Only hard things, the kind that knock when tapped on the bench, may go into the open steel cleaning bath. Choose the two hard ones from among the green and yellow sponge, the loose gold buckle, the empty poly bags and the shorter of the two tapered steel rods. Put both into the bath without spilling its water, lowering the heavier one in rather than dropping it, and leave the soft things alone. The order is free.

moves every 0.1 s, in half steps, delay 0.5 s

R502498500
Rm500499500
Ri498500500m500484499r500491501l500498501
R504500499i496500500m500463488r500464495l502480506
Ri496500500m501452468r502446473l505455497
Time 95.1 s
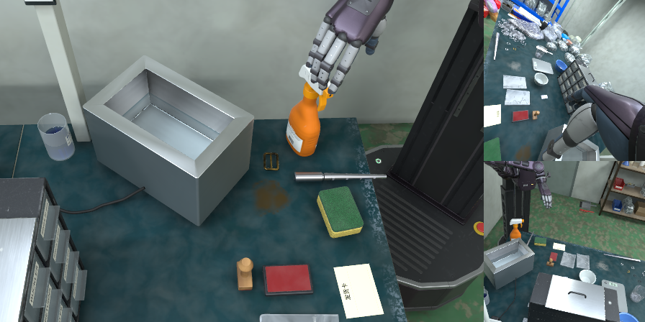C554 R549630385500600500434500425081t513490603i518589604m503590605r489590602l476588586e553587471

Ri497500500m502463463r502455456l506448474
Rm502483472l504465460
Rr501496480
Rm500498494l500499487
Rm500500496r500500498l501500498
R502506502500504500500r500501496l500501497
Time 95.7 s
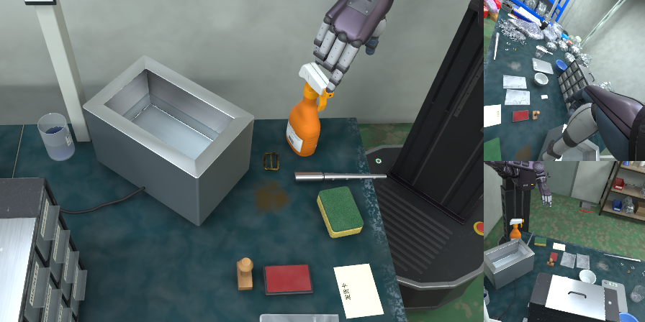C554 R549630385500600500434500425065t513490603i514589604m504546586r490544589l479556590e553587471

R501516504502510498500r500501497l500501497
R500532508505520495500
R498546512506528491500r500500499
R497556514506532489500
R497564518506536489500
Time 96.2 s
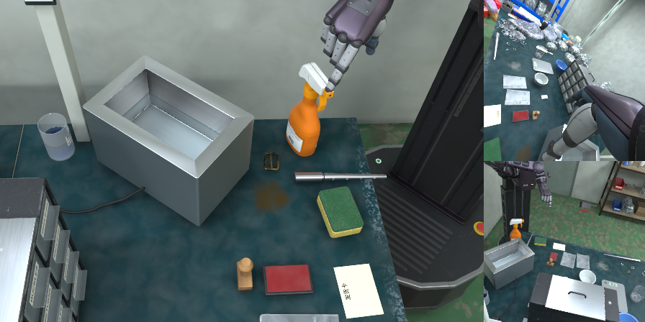C554 R549631385500600500434500425061t513489603i513589604m505536563r492533559l482532553e553587470

R497566518508538489500
R497566518508540489500
R497568518508538489500e496514479
R496570520508538489500
R496570520508538489500
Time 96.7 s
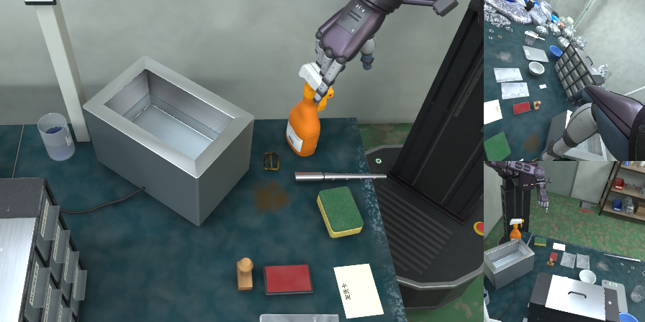C554 R548641388507600503420508441061t513489603i513589604m505537563r492534556l482533550e552588468

R496574520508540489500
R496574520508538489500
R496574522508538489500
R496576522509538487500
R496578522506540489500e492536480
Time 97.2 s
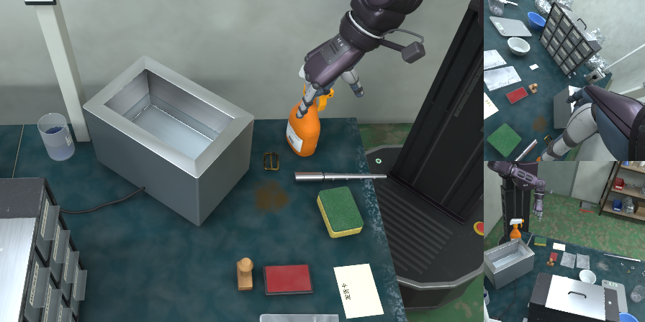C554 R547657393517598506407518468061t513489603i513589604m505537563r492534556l482533550e551592463

R496578522506540489500
R495580524508538489500
R495582524508538489500
R495582524508538489500
R495582524506538489500
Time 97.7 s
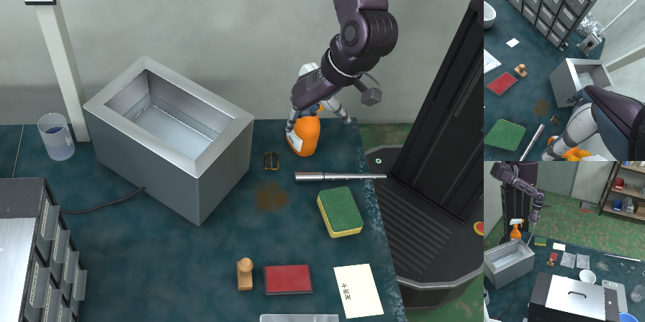C554 R545676398529595505404529503061t513489603i513589604m505537563r492534556l482533550e548601458

R495584526506538489500
R495580524508536491500
R498574522508534491500
R499560516505526493500
R500542512503518495500
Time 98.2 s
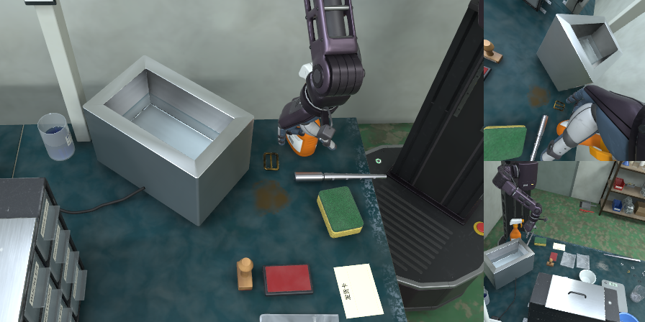C554 R544696403539592499414537536061t513489603i513589604m505537563r492534556l482533550e546613454

R500524508500510498500
R501508504500506500500
hold
hold
hold
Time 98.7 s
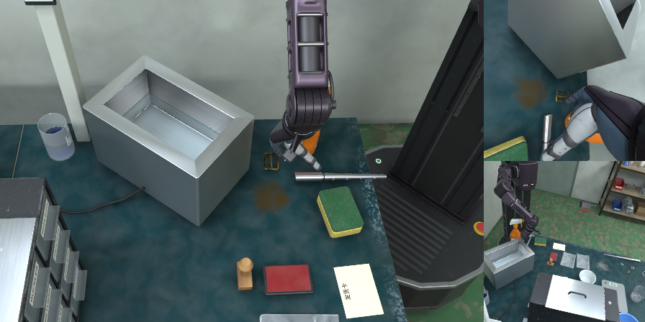C554 R542717409546588492434541563061t513489603i513589604m505537563r492534556l482533550e544627452

hold
R504498499
hold
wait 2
R501514504
R499530506
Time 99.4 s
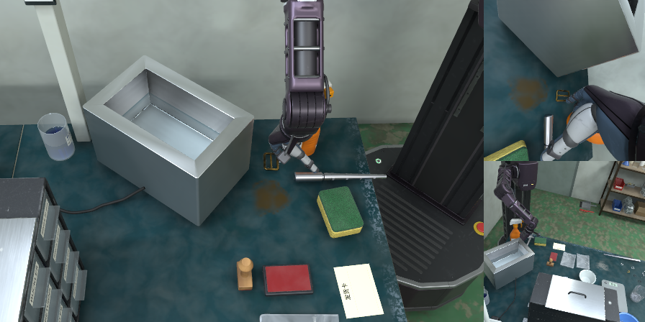C554 R542719410546588490437541565061t513489603i513589604m505537563r492534556l482533550e544630453

R498542508
R498544508e502536500
R499538506e502532502
R500528500e503528496
R504516480
R506504460
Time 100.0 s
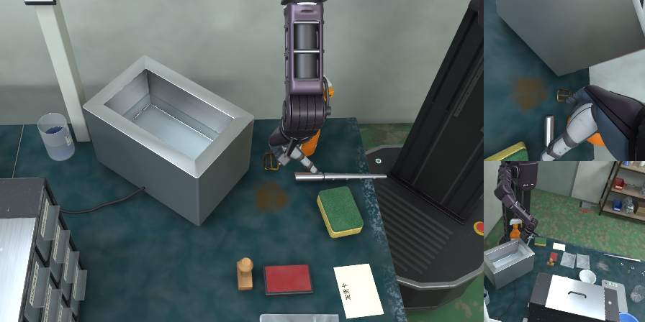C554 R542722410547588490436541565061t513489603i513589604m505537563r492534556l482533550e544632452

R505498442
R505500436
R505500434498496502500
R507498432496494501500
R507498432495490503500
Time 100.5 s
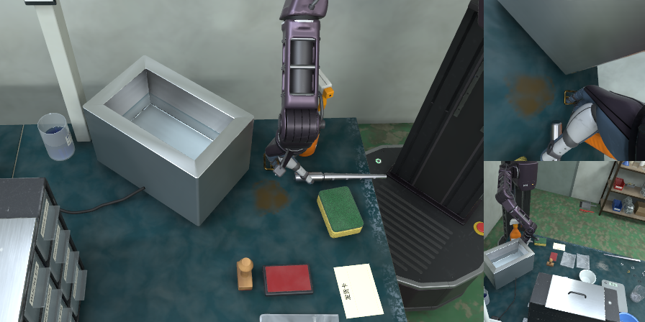C554 R542730410547588490437541566061t513489603i513589604m505537563r492534556l482533550e545639451

R507498432493486505500
R507500432491484506500
R507498434491484506500
R505498444493486507500i501499501
R505500456493488505500
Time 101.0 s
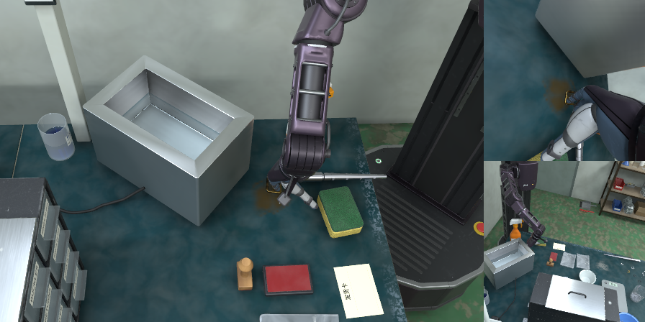C554 R542730396546588490435541564061t513489603i512590604m505537563r492534556l482533550e553644439

R505500474
hold
hold
Ri500502499
hold
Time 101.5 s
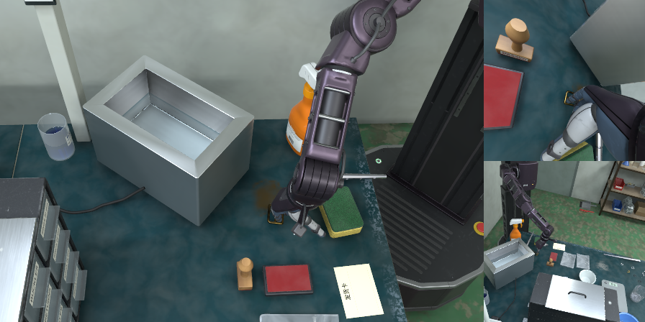C554 R544730379544589491427542554061t513489603i513589604m505537563r492534556l482533550e564650427

R500492502500498502500t500508501i499493499
R495480505499496506500t500512497i500487492
R490478510500490512500t500512495i500488491
R486488518498484520500t500512488i501489487
R486502522499478526500t500510489i500497494
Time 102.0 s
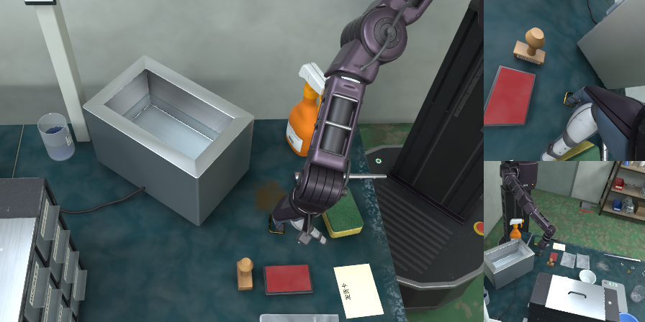C554 R544730375543590490424542550060t513489603i513587605m505537563r492534556l482533550e568652425

R483508523499476528500t500504493i500496495e472488527
R484510521498476530500t500503497i500501500e477498526
R482510521498476532500t500501501i500497499m500500499r500500499l500500499e478500526
R486510520498476530500t500501499i500499499r499500500l501500500e484500521
R489508516497478524500t500501500i500499499r500500499e487500516
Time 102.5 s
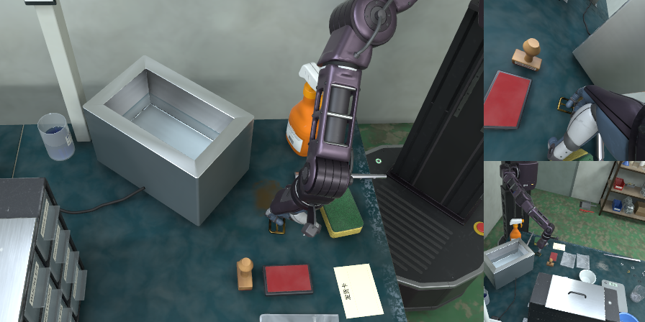C554 R542727376537593492418536544038t513504599i513572596m505537563r492534556l482533550e562646428

R491506515498484518500t500505498i500496499m500500498r500500498l500500499e489504512
R494504509500490512500t500499500i500499500m500500501r501500500l500500501e494506511
R497502505500494508500t500502499i500496499m500500499r500500499l500500499e496506507
Rt500498499i500502500m500500501r500500501l500500501
hold
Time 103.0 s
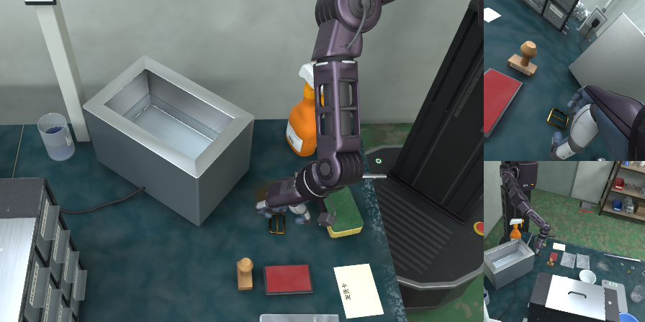C554 R536730382511599496403511523030t513510592i513567591m505537562r491534555l482533550e556644433

Rt500499500r500500501
hold
R502500500
R502510500500498502500
R502520502
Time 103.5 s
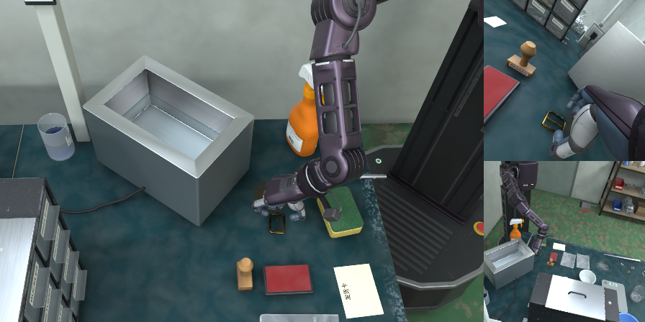C554 R534731384503600496401504516027t513512591i513566591m505537562r492534554l482533550e555645436

R502524502
R502524500500498500500e505526503
R502522500e505526505
R500518500e503528505
R502512500500500502500e504516503
hold
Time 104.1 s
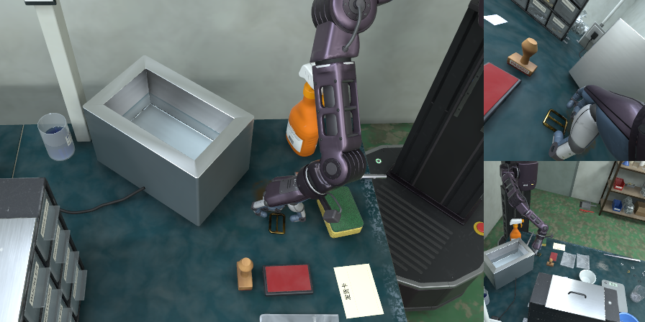C554 R534734384503600496401503515029t513511591i513567591m505537562r492534555l482533550e555646435

Rt499500500
Ri499501502
hold
Rt500506500i500496501
Rt501506500i500495501
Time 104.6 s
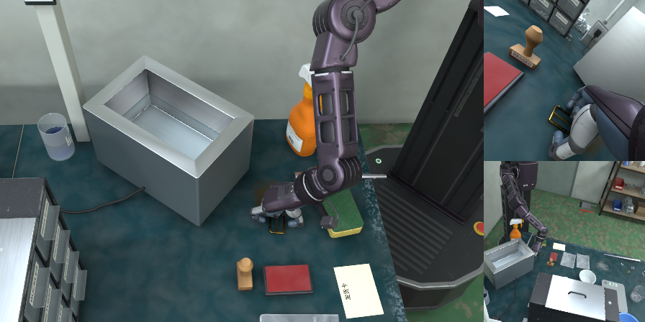C554 R534738384502600496401503514028t513511591i513567590m505537562r492534555l482533550e557652436

hold
Ri501495501
hold
Rt500499500i500500501
Rt500499499i500497499l500500499
Rt500502499i500495499m500500497r500500498l501500498
hold
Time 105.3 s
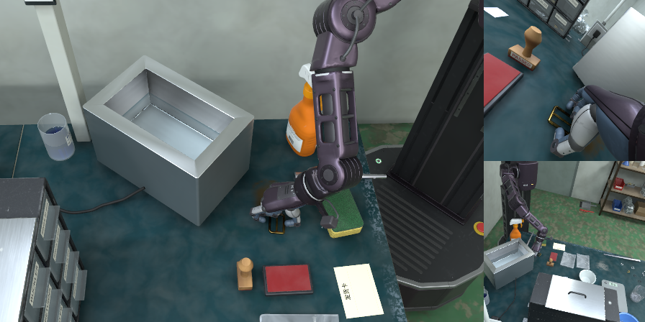C554 R533738384501600496401502514022t513516591i513565591m505537562r492534555l482533550e557652436

Ri500495500r500500497l501500498
Rt500503500i500496500m500500497l501500498
Rr500500498
R504496501m500500497r500500498l500500498
R504488501t501503500i501496500m500500497r500500498l500500498
R504474499t501503499i501495499r500500498
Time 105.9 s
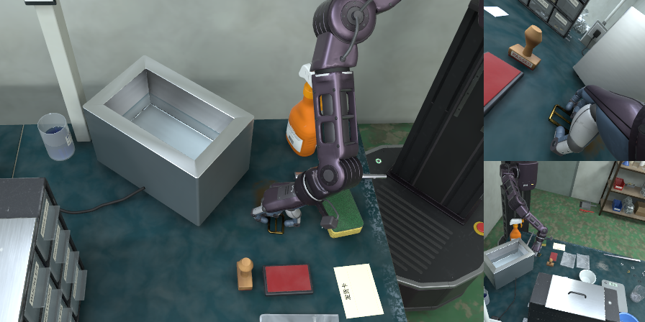C554 R533739384502600496401502514020t513517590i514562590m505537561r492534554l482533549e557652436

R504458499t501504499r500501498l500501499
R504452499l500501499
R504456499
R502468500r499501499l500501499
R502482500
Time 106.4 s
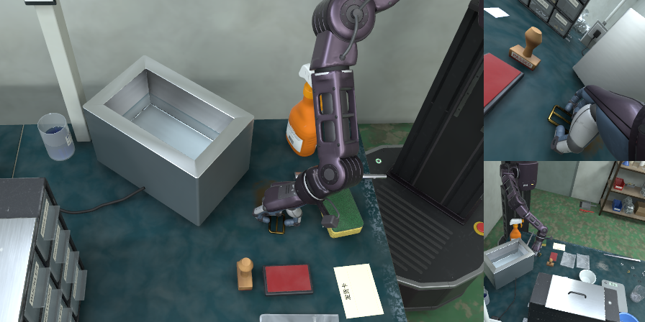C554 R534738384502600496401503514017t513519591i514559591m505537556r492533551l482533546e556651436

hold
hold
hold
R498480502
R491456502500500498500
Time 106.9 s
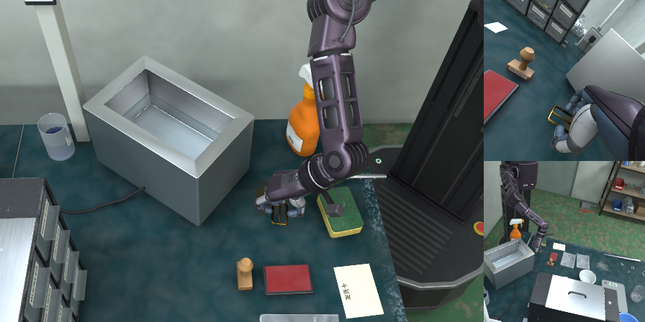C554 R534728384502600496401502514017t514519591i514559591m505537555r492535549l482534544e553644438

R485428505498500498500
R480408506498500498500
R476392508498500498500
R474388509499500496500e484420531
R467388514499502496500e488420532
R457394520499502494500e488432538
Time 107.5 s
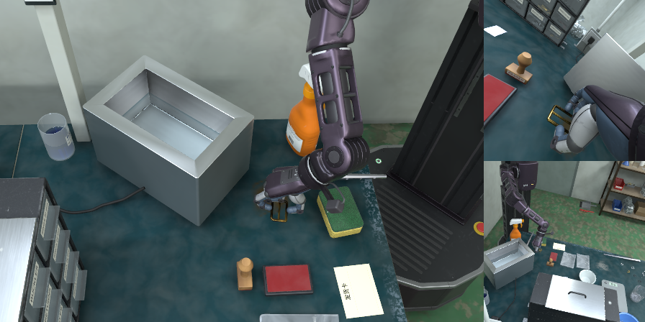C554 R534725384502600496401503514017t514519591i514559591m505537555r491535548l482535544e552641439

R440406533500502492500e486446550
R426424546500502490500e483468558
R413448556500504488500e483486558
R408472563500504488500
R408502563500504490500
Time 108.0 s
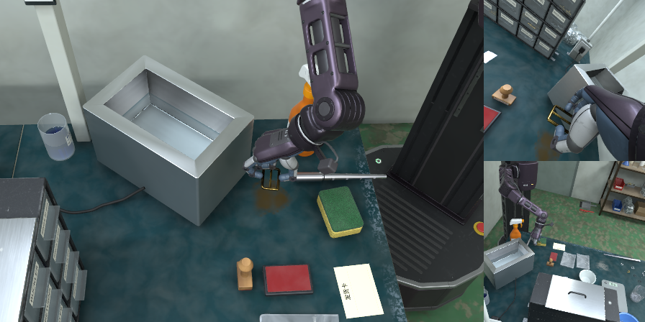C554 R527701386505600494401506514017t514519591i514559591m505537555r491535548l482535544e547623447

R411528560502504492500
R418554555503506495500
R427572549503506496500
R444580538502504498500
R458580528502502500500
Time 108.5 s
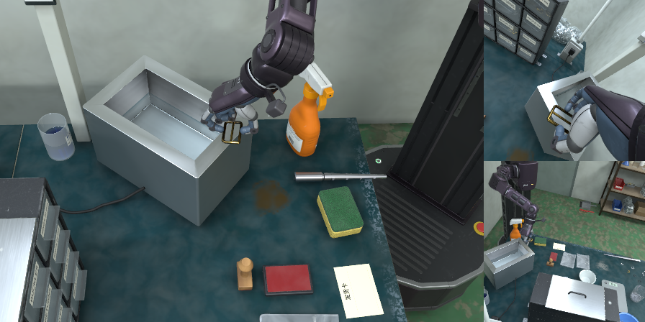C554 R507682398515599494403516517017t514519591i514559591m505537555r491535548l482535544e543616461

R474576519502502500500
R486574511
R495570503
R500568500
R502556500
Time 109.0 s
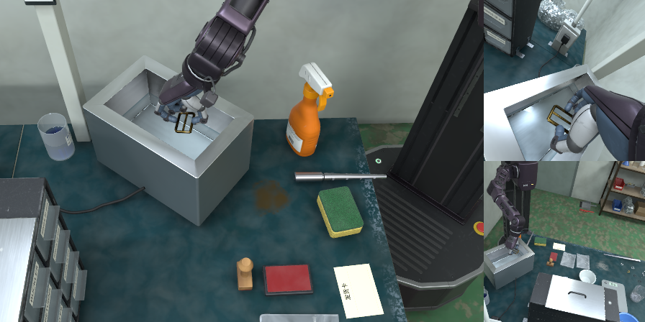C554 R489693411520598494405521521017t514519591i514559591m505537555r491535548l482535544e541628462

R504544501
R504524501
hold
hold
hold
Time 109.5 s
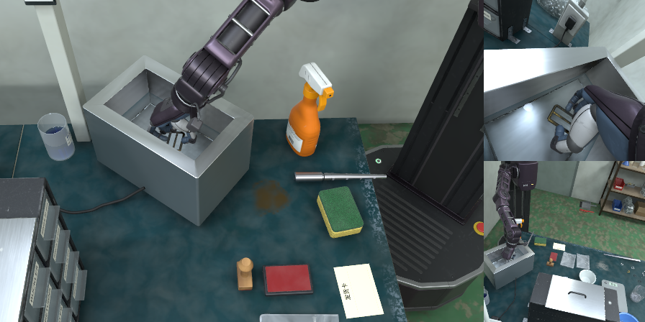C554 R483713414521598495405521522017t514519591i514559591m505537555r491535548l482535544e544643455

Ri500496499
Rt500500499i499500500m500500503r500500502l500500501
Rt499496499i499505500m500500505r500499503l501499505
Rt499495500i499506500m500500505r500499506l500499504
Rt499495500i499506500m500500505
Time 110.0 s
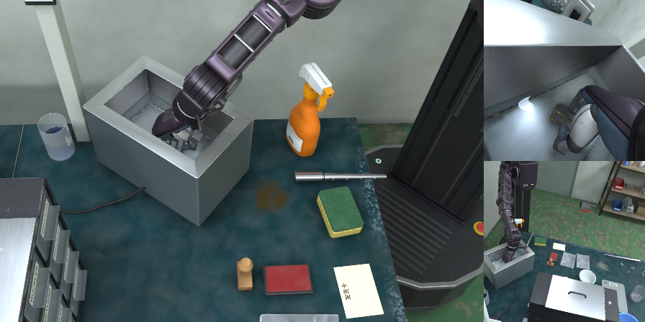C554 R483720414521598495405521522017t514519591i514559591m505537555r491535548l482535544e546648452

Rr500500504l500500501
Rt500499500i500501500l500500501
Rm500500501l500500501
R504488499
R507472497
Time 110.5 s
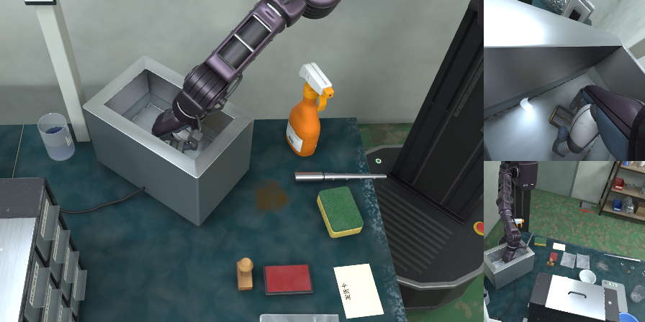C554 R483720414521598495405521522022t514516590i514563591m505537559r491534552l482534547e546648452

R511450494l501500501
R518432491
R524414491
R531404488l500499501
R535398487
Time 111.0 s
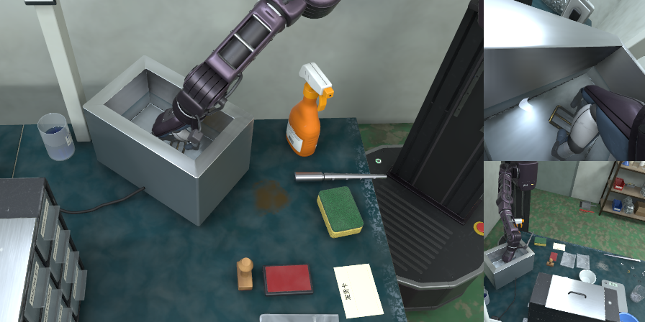C554 R483720414521598495405521522026t513513590i513566591m505537562r491534555l482534549e546648452

R540398485
R540404485
R535416487
R529432489
R522450492
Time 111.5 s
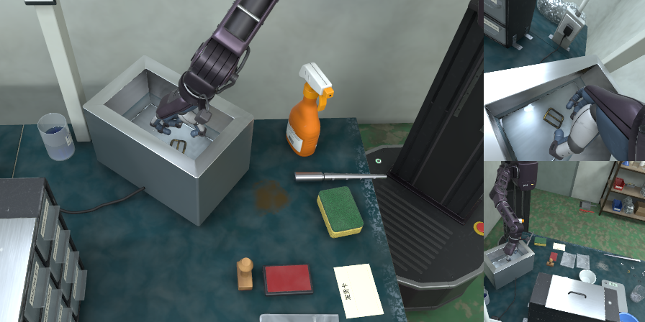C554 R487702412520598495405521522026t513513590i513566591m505537562r491534556l482533550e541633460

R515468497
hold
hold
hold
hold
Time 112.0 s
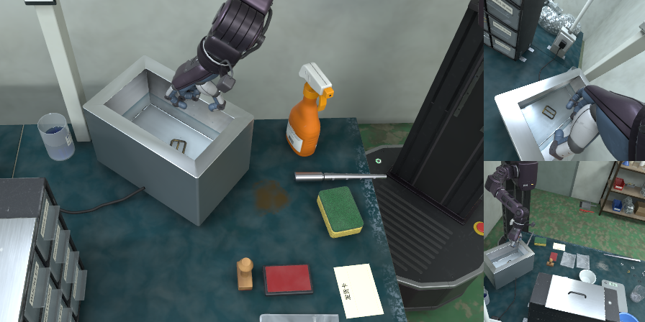C554 R495680409520598495405521522026t513513590i513566591m505537562r491534556l482533551e541619465

R502498498
hold
hold
R504500499498500500500
R513500488493502496500
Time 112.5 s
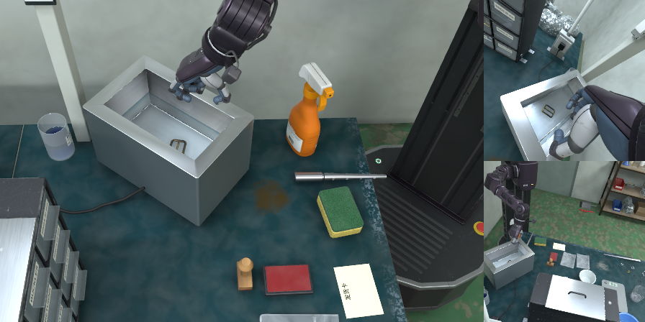C554 R497677408520598495405521522026t513513590i513566591m505537562r491534556l482533551e541617466

R528502471481506492500e502492502
R549504450469510484500e502490502
R568504432458516475500e502490502
R588498417448522465500e500494502
R606488407442532452500e503488505
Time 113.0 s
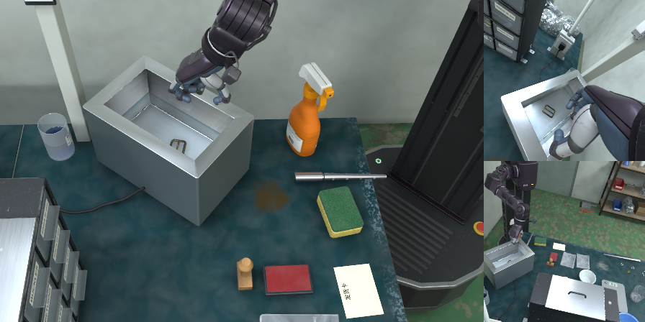C554 R497677408521598495405521522026t513513590i513566591m505537562r491534556l482533551e541617466

R623474404439542439500e501490504
R633460404437554424500e501488504
R634444410441564409500e502486509
R625434425449574396500e502484509
R612428440460582384500e502484509
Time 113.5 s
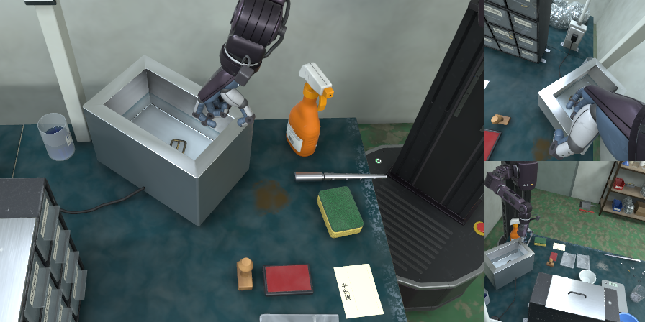C554 R510677393534587465413543523026t513513590i513566591m505537562r491534556l482533551e542615466

R592432455472588374500e502484509
R569446473483592368500e502486509
R549466491494594366500
R533490511504596368500
R521512527513596374500
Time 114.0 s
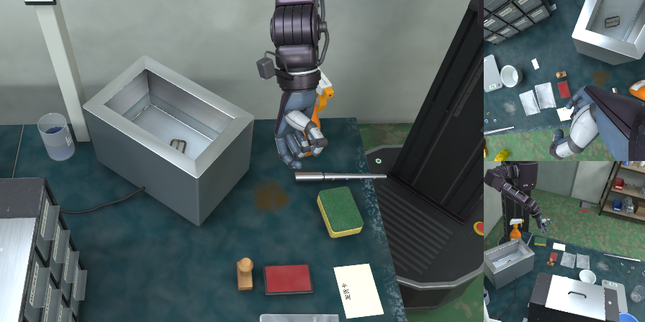C554 R541665369541527413473595517026t513513590i513566591m505537562r491534556l482533551e542611466

R514532544519596383500
R511546557522594396500
R511554567526588411500e503488507
R514556574525582423500e505486505
R516550574524574440500e505486503
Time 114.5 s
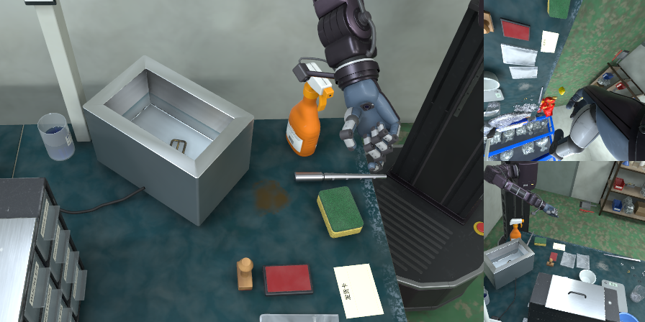C554 R555653362478502402569571486026t513513590i513566591m505537562r491534556l482533551e543607468

R515542570523564454500e504488503
R512534562521550465500e504490503
R511524547515536476500e504490503
R508514530509522487500e502498502
R506504513505510495500
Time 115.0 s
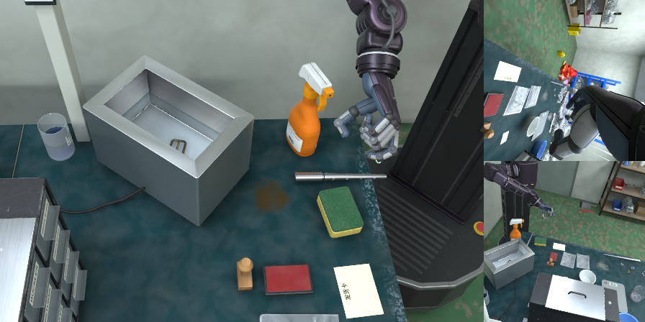C554 R556665377439559447569507428026t513513590i513566591m505537562r491534556l482533551e544604470

hold
hold
R502500498
hold
hold
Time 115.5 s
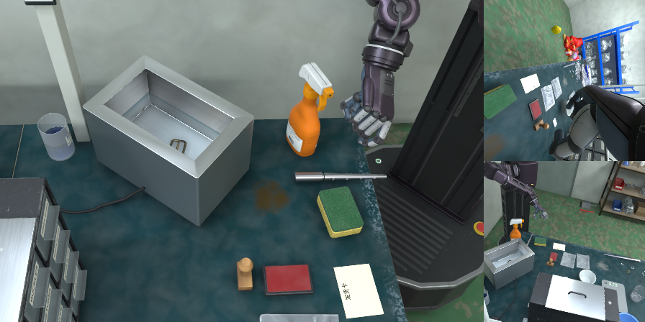C554 R559675394448584486530503405026t513513590i513566591m505537562r491534556l482533551e545602471

R505518505498504500500t500503500i500497500e487530506
R506540511495508497500i500496499r500500499l501500499e475564511
R506566522491512494500i500497500r501500500e467600524
R505582527489514492500t500505499i501495499m500500499r500500499e475608522
R508598534490518490500t500501500i500500501m500500501r500500501e481610523
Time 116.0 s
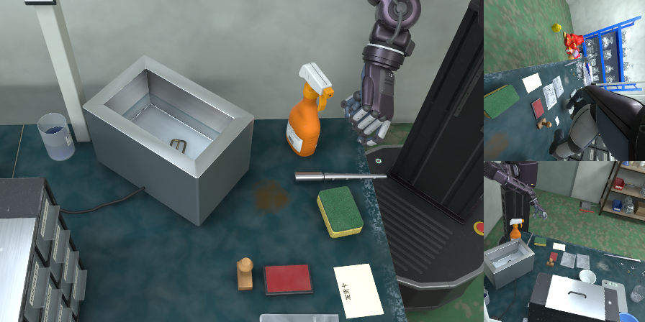C554 R559676395449585488529504404026t513513590i513566591m505537562r491534556l482533551e545602471

R510606534488518489500t501503499i501495499m500500499r500500499
R510610534488520489500t500498501i499502501m500500501r500500501e498620532
R508608534488518489500e506608532
R508598534488518489500e511588529
R509586528490514490500t500499500e512568521
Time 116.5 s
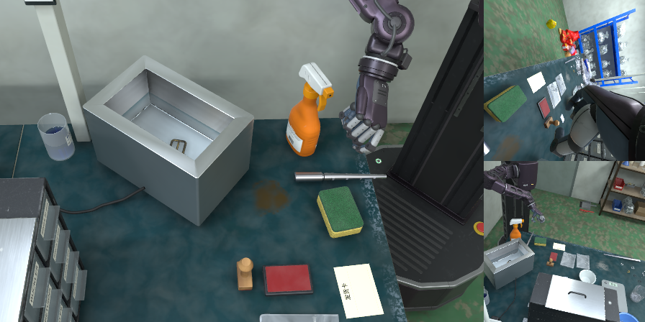C554 R560685398451586488523499403021t513516590i514562591m505537562r492534555l482533550e540618474

R508564522491510492500e513552515
R505544515495508495500r500500499
R503522507
hold
R502500498
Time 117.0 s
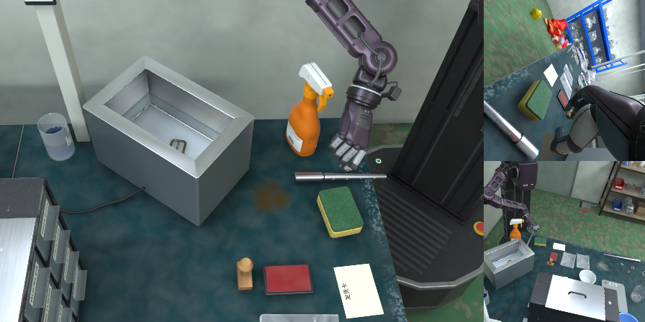C554 R562714407457589486504487401020t513517591i514562592m505537563r492534556l483533550e539645480

hold
hold
R500512502
R495528505
R492540509
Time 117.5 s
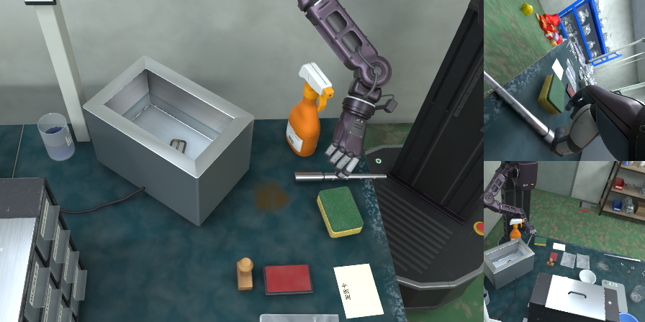C554 R563724410460591485498483402021t513516590i514562592m505537563r492534555l483533550e541653482

R490544508
R493540505
R495532503
R500526502500498500500e503510495
R500522500
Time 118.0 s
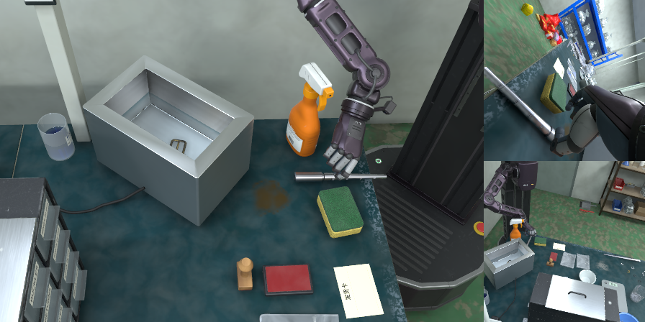C554 R562727411460591485498483402021t513516590i514562592m505537563r492534555l483533550e542654483

R500514500
hold
hold
hold
Rt502504501i501495500
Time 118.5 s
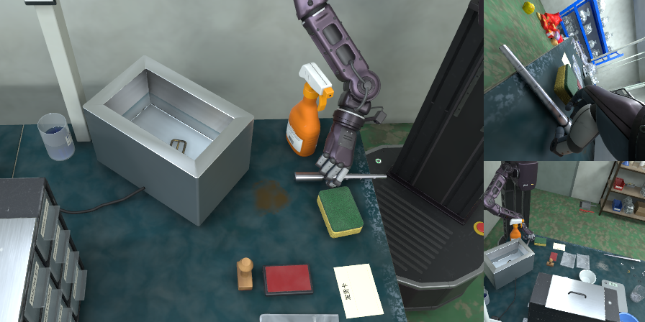C554 R560736412460591485498483402021t513516590i514562592m505537563r492534555l483533550e543659483

hold
Ri501495500
Ri501495500
Rt502503501i501495500
Rt502500501i500499500
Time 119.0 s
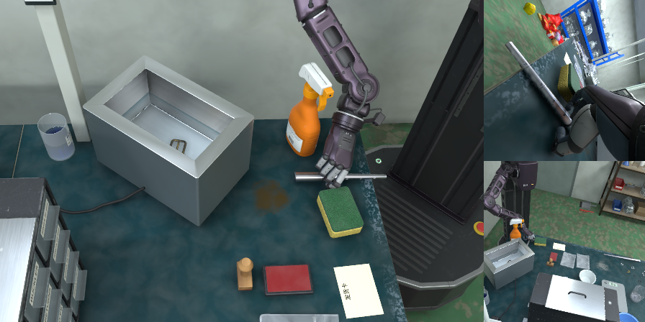C554 R560737412460591485499483401020t512517589i514562592m505537563r492534555l483533550e543659482

Rt501503500i500497498m500500499
Rt502508498i501492495m500500497r500500498l500500498
Rt503516495i503485492
Rt503515495i503486493m500500497r500500497
Rt502514496i501488495m500500497l501500498
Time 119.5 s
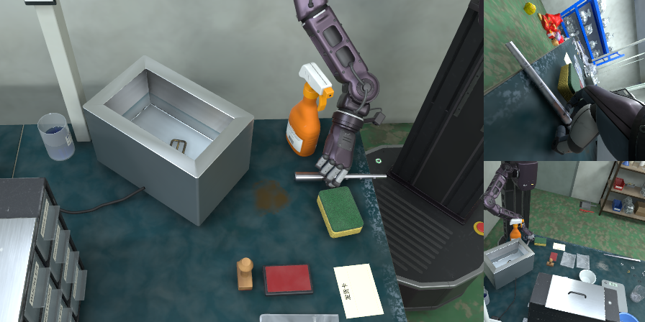C554 R560737412460591485499483401015t512519590i515555592m505537563r492534555l483533550e543659482

R502500498t502513496r500500498
R502494498i497488494m500500497r500500498l501500498
R503484496t504512495i499487492r500500498l500500498
R503468495t504510495i499487492m500500497r500500498
R507452493t504512494i502486491r500500498l500500498
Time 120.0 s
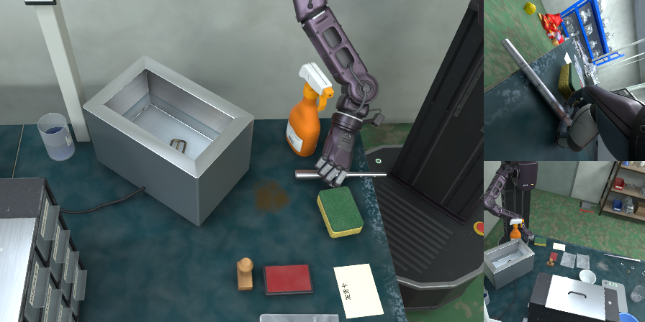C554 R560738412461591485499483401005t513526588i518549589m505537560r492534554l482533548e543659482

R512444492t502513493m500500498r500500498l500501499
R512450490m500501498r500501498l500501499e493474496
R509464494i503486491e495480495
hold
hold
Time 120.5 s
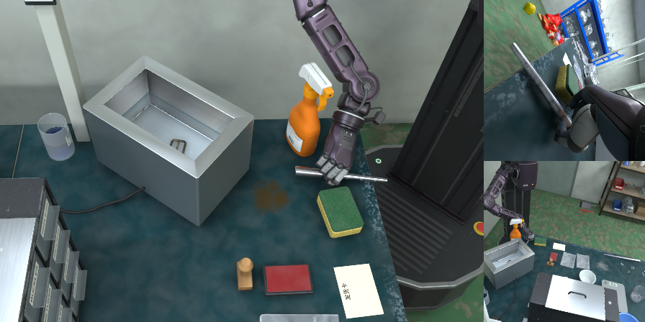C554 R561735412461591485499483401004t515527590i515549591m505537556r492534550l483533545e543658483

Rr499501499l500501499
hold
R502498498
hold
R502498498
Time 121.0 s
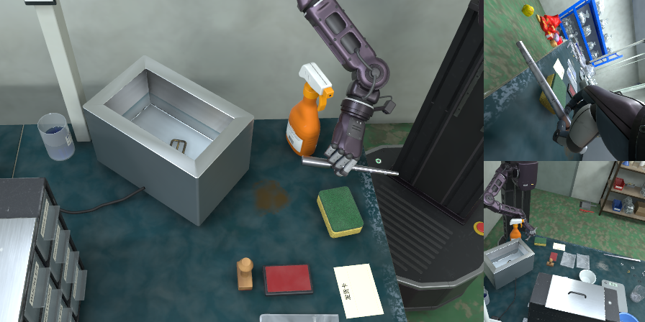C554 R562726410460591485499483402004t515526590i515549591m505538553r492534548l482534544e541653483

hold
hold
R502482490502506502500t500513493i503486490r500501500
R500462480505510503500
R496436469512516502500
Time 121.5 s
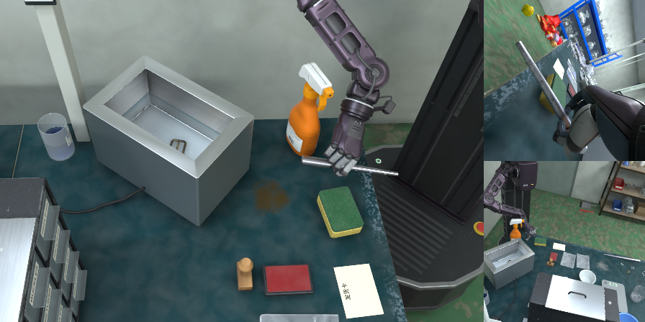C554 R562726410460591485499483402004t515526590i515549591m505538553r491535547l482535543e541653482

R491420464514522501500e492450449
R476408467514524501500e490432455
R458404473515526499500
R442406484513524498500
R430412494509524496500
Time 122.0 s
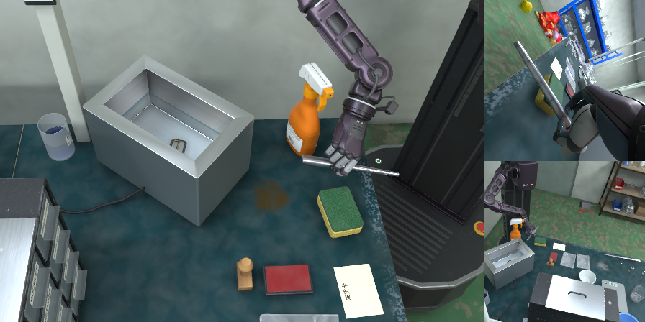C554 R562722408459590487495484401004t515526590i516549591m505538553r491536547l482535543e541652480

R420420503507522495500
R415426508505522493500
R410434513505522493500e501456535
R405442516506522491500e502462533
R402454521506524491500e501478525
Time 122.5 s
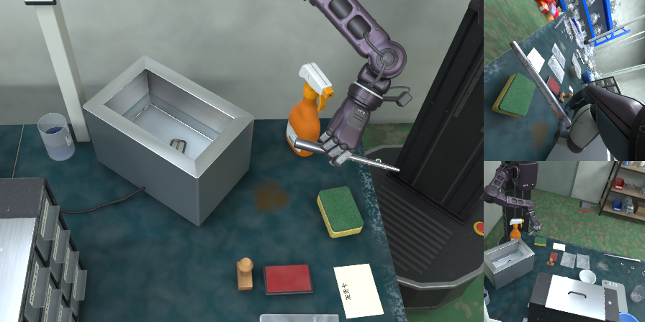C554 R555703402459591505477495403004t514526590i516549591m505538553r491536547l482535543e539637472

R397466525506526489500e501484516
R394480530508528489500e501492506
R394486532508528489500e500496498
R395494534508528489500e500500490
R395502534509528487500e500506480
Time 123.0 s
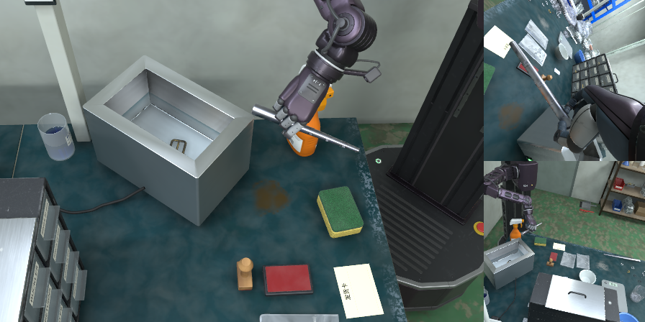C554 R531684405468593519457503410004t514526590i516549591m505538553r491536547l482535543e539625481

R395508536509528487500e500510467
R399512537509526487500e501512453
R408512533508524489500t501512494i503485489
R421510529506522491500
R443508521505516495500
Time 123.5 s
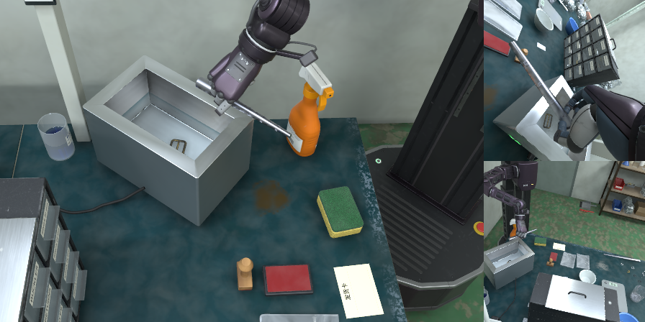C554 R507679411482594530440513421004t514526590i516549591m505538553r491536547l482535543e539623482

R462506517505510497500
R482502509502506498500
hold
hold
hold
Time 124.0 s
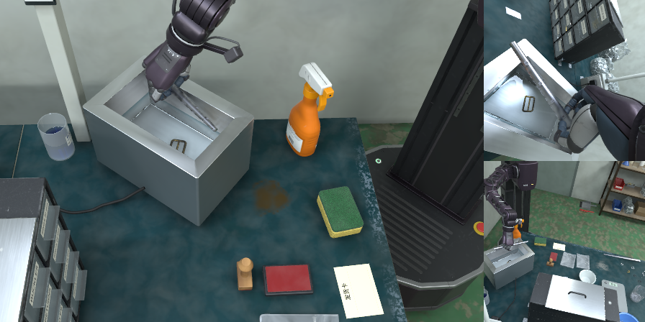C554 R480683421503592539425528439004t514526590i515549591m505538553r491536547l482535543e539627470

hold
hold
R506494501
hold
hold
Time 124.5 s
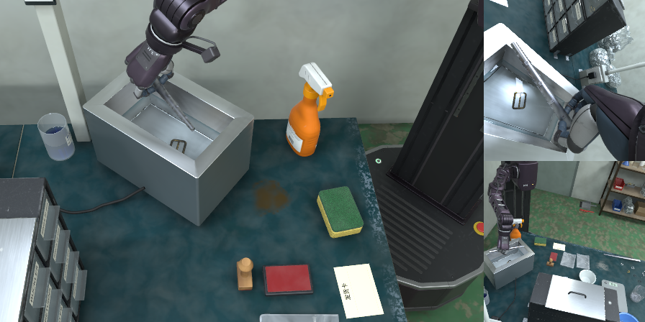C554 R475684424507591540423530444004t514526590i515549591m505538553r491536547l482535543e541630462

hold
hold
R504500501
R504508501t500512495i504485488e500510498
R504522501e500526500
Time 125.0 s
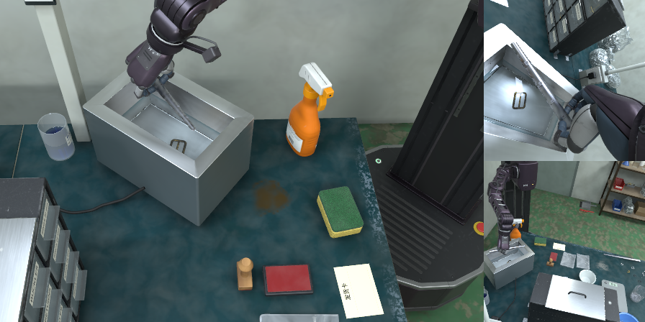C554 R475684424506591540423530444004t514526590i515549591m505538553r491536547l482535543e540629463

R504534499e502538500
R504546501e500546498
R502552500e500552498
R502542500e502546498
R504532499e502538500
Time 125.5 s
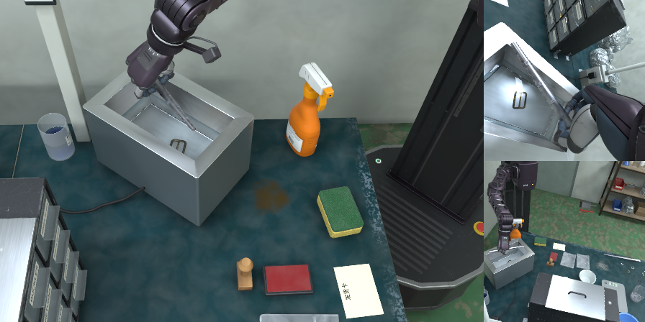C554 R475685424507591540423530444004t514526590i515549591m505538553r491536547l482535543e540630463

R504532499e502538500
R504534501e502540500
R504538501e500540500
R504534501e502536500
R504528501e500532500
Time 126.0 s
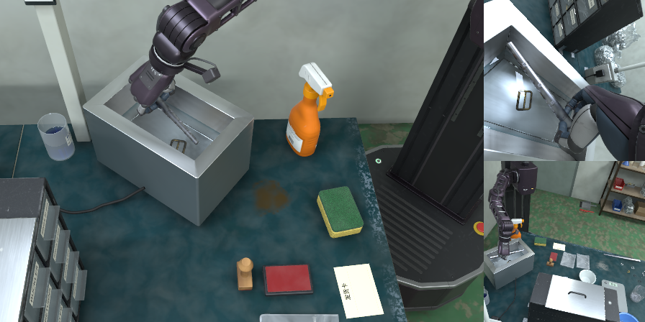C554 R475696424507591540423530444005t513526590i515549591m505538553r491536547l482535543e541641463

R502526500e502532498
R504528501e500534500
R504532501e500536500
R504530501t504516492i504484491e500534500
R502530500e500534498
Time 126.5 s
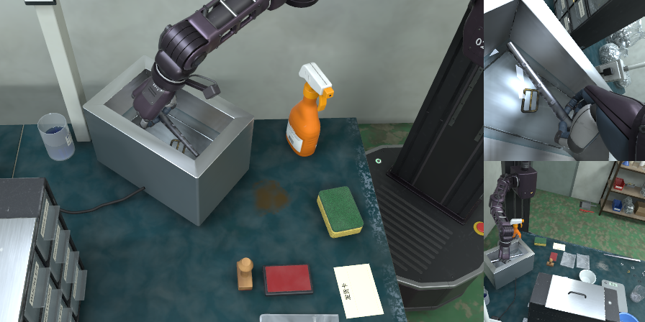C554 R475706424507591540423530444005t513526590i515549591m505538553r491536547l482535543e540651463

R502528500e502532500
R504524501t503517491i504483489e500530500
R504524501e500530500
R504520501e500530500
hold
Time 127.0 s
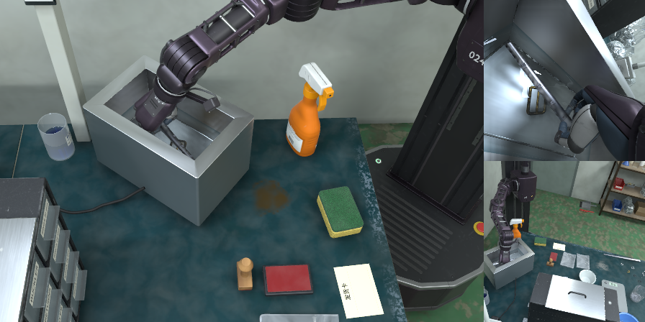C554 R475714424507591540423530444004t513526590i515549591m505538553r491536547l482535543e540659463

hold
hold
hold
R502500500
hold
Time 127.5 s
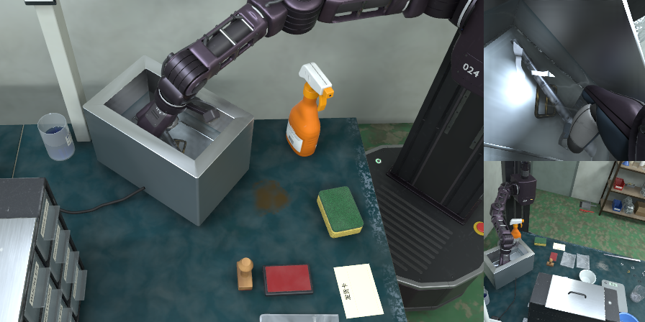C554 R475722424507591540423530444004t514526590i515548592m505538553r491536547l482535543e540667463

Rt502516492i503485490
Rt502508497i502494495m500499503r500499502l500500502
R504498501t500498500i499505499m500500506r500498505l501499506
Rt500493501i498510499m500499508r500498507l500499505
Rt500492501i498511499m500499506l500499503
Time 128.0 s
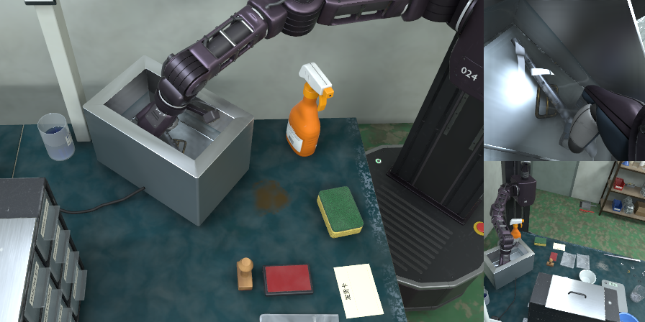C554 R475722424507591540423530444004t514526590i515548592m505538553r491536547l482535543e541667463

Rt500494500m500500504r500500504l500500501
Rt500498499i499503500m500500502l500500501
Rt500501500i500500501
R502492500t500501500i500499501l500500501
R502474500i500499501
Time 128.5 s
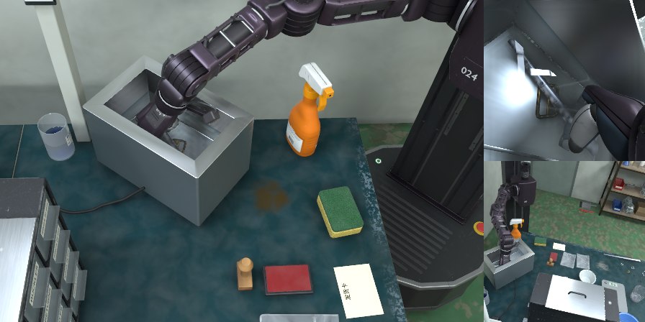C554 R475722424506591540423530444008t514524590i515553591m505537558r492534552l482534547e540667463

R502450500500500502500i500499500
R504426501497498504500l500500501
R506410501495498505500
R504396501494498509500
R504388501492496511500l501499500
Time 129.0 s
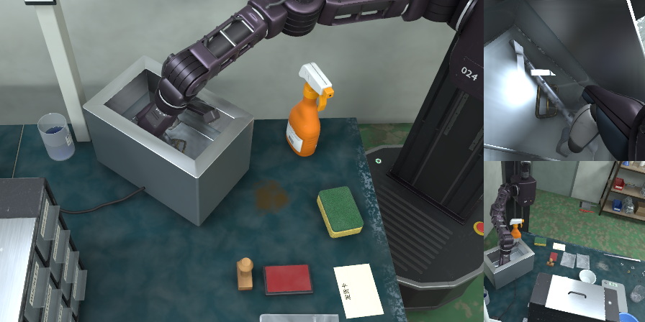C554 R475721424507591540423530444016t514519591i514560592m505536562r492534556l482533549e541667463

R506388501489496512500
R506392501489494512500e507450526
R504402503490496510500
R504420501492496509500
R504442501495498507500
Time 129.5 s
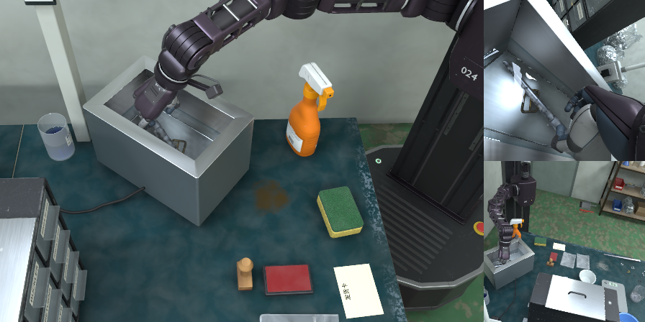C554 R475703424502593537422525442015t514520590i514559592m505536562r492534556l482533550e540658467

R504464501497498505500
R502482500
hold
hold
hold
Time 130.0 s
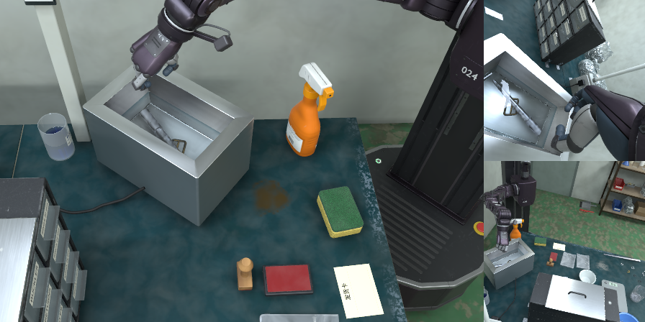C554 R475678424492595529423513438015t514520590i514559592m505536562r492534556l482532550e542647472

hold
hold
hold
hold
hold
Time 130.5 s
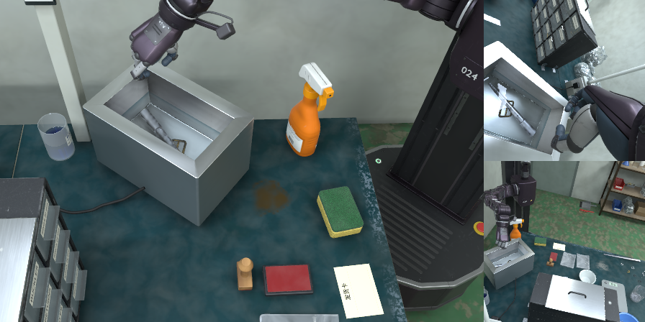C554 R475673424490596528423510437015t514520590i514559592m505536562r492534556l482532550e542646473

hold
hold
hold
hold
hold
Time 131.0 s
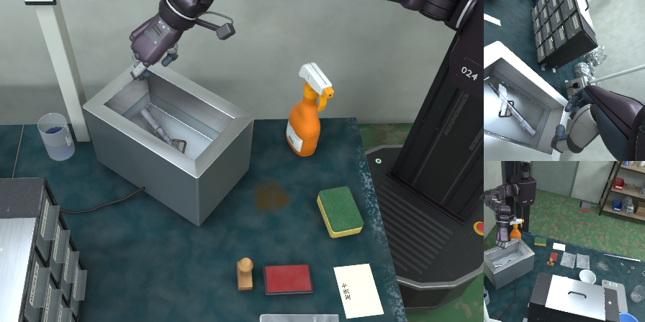C554 R475673424490596528423510437015t514520590i514559592m505536562r492534556l482532550e542646473

hold
hold
hold
hold
hold
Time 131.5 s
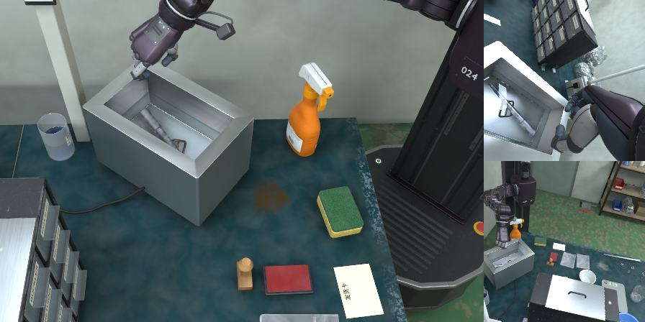C554 R475674424490596528423510437015t514520590i514559592m505536562r492534556l482532550e542646473

hold
hold
hold
hold
hold
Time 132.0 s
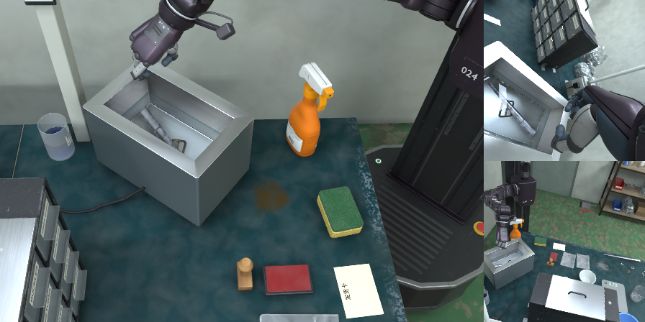C554 R475674424490596528423510437015t514520590i514559592m505536562r492534556l482532550e542646473

hold
hold
hold
hold
hold
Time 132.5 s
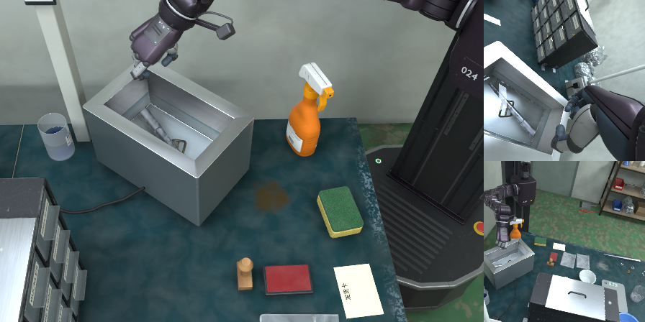C554 R475674424490596528423510437015t514520590i514559592m505536562r492534556l482532550e542646473

done
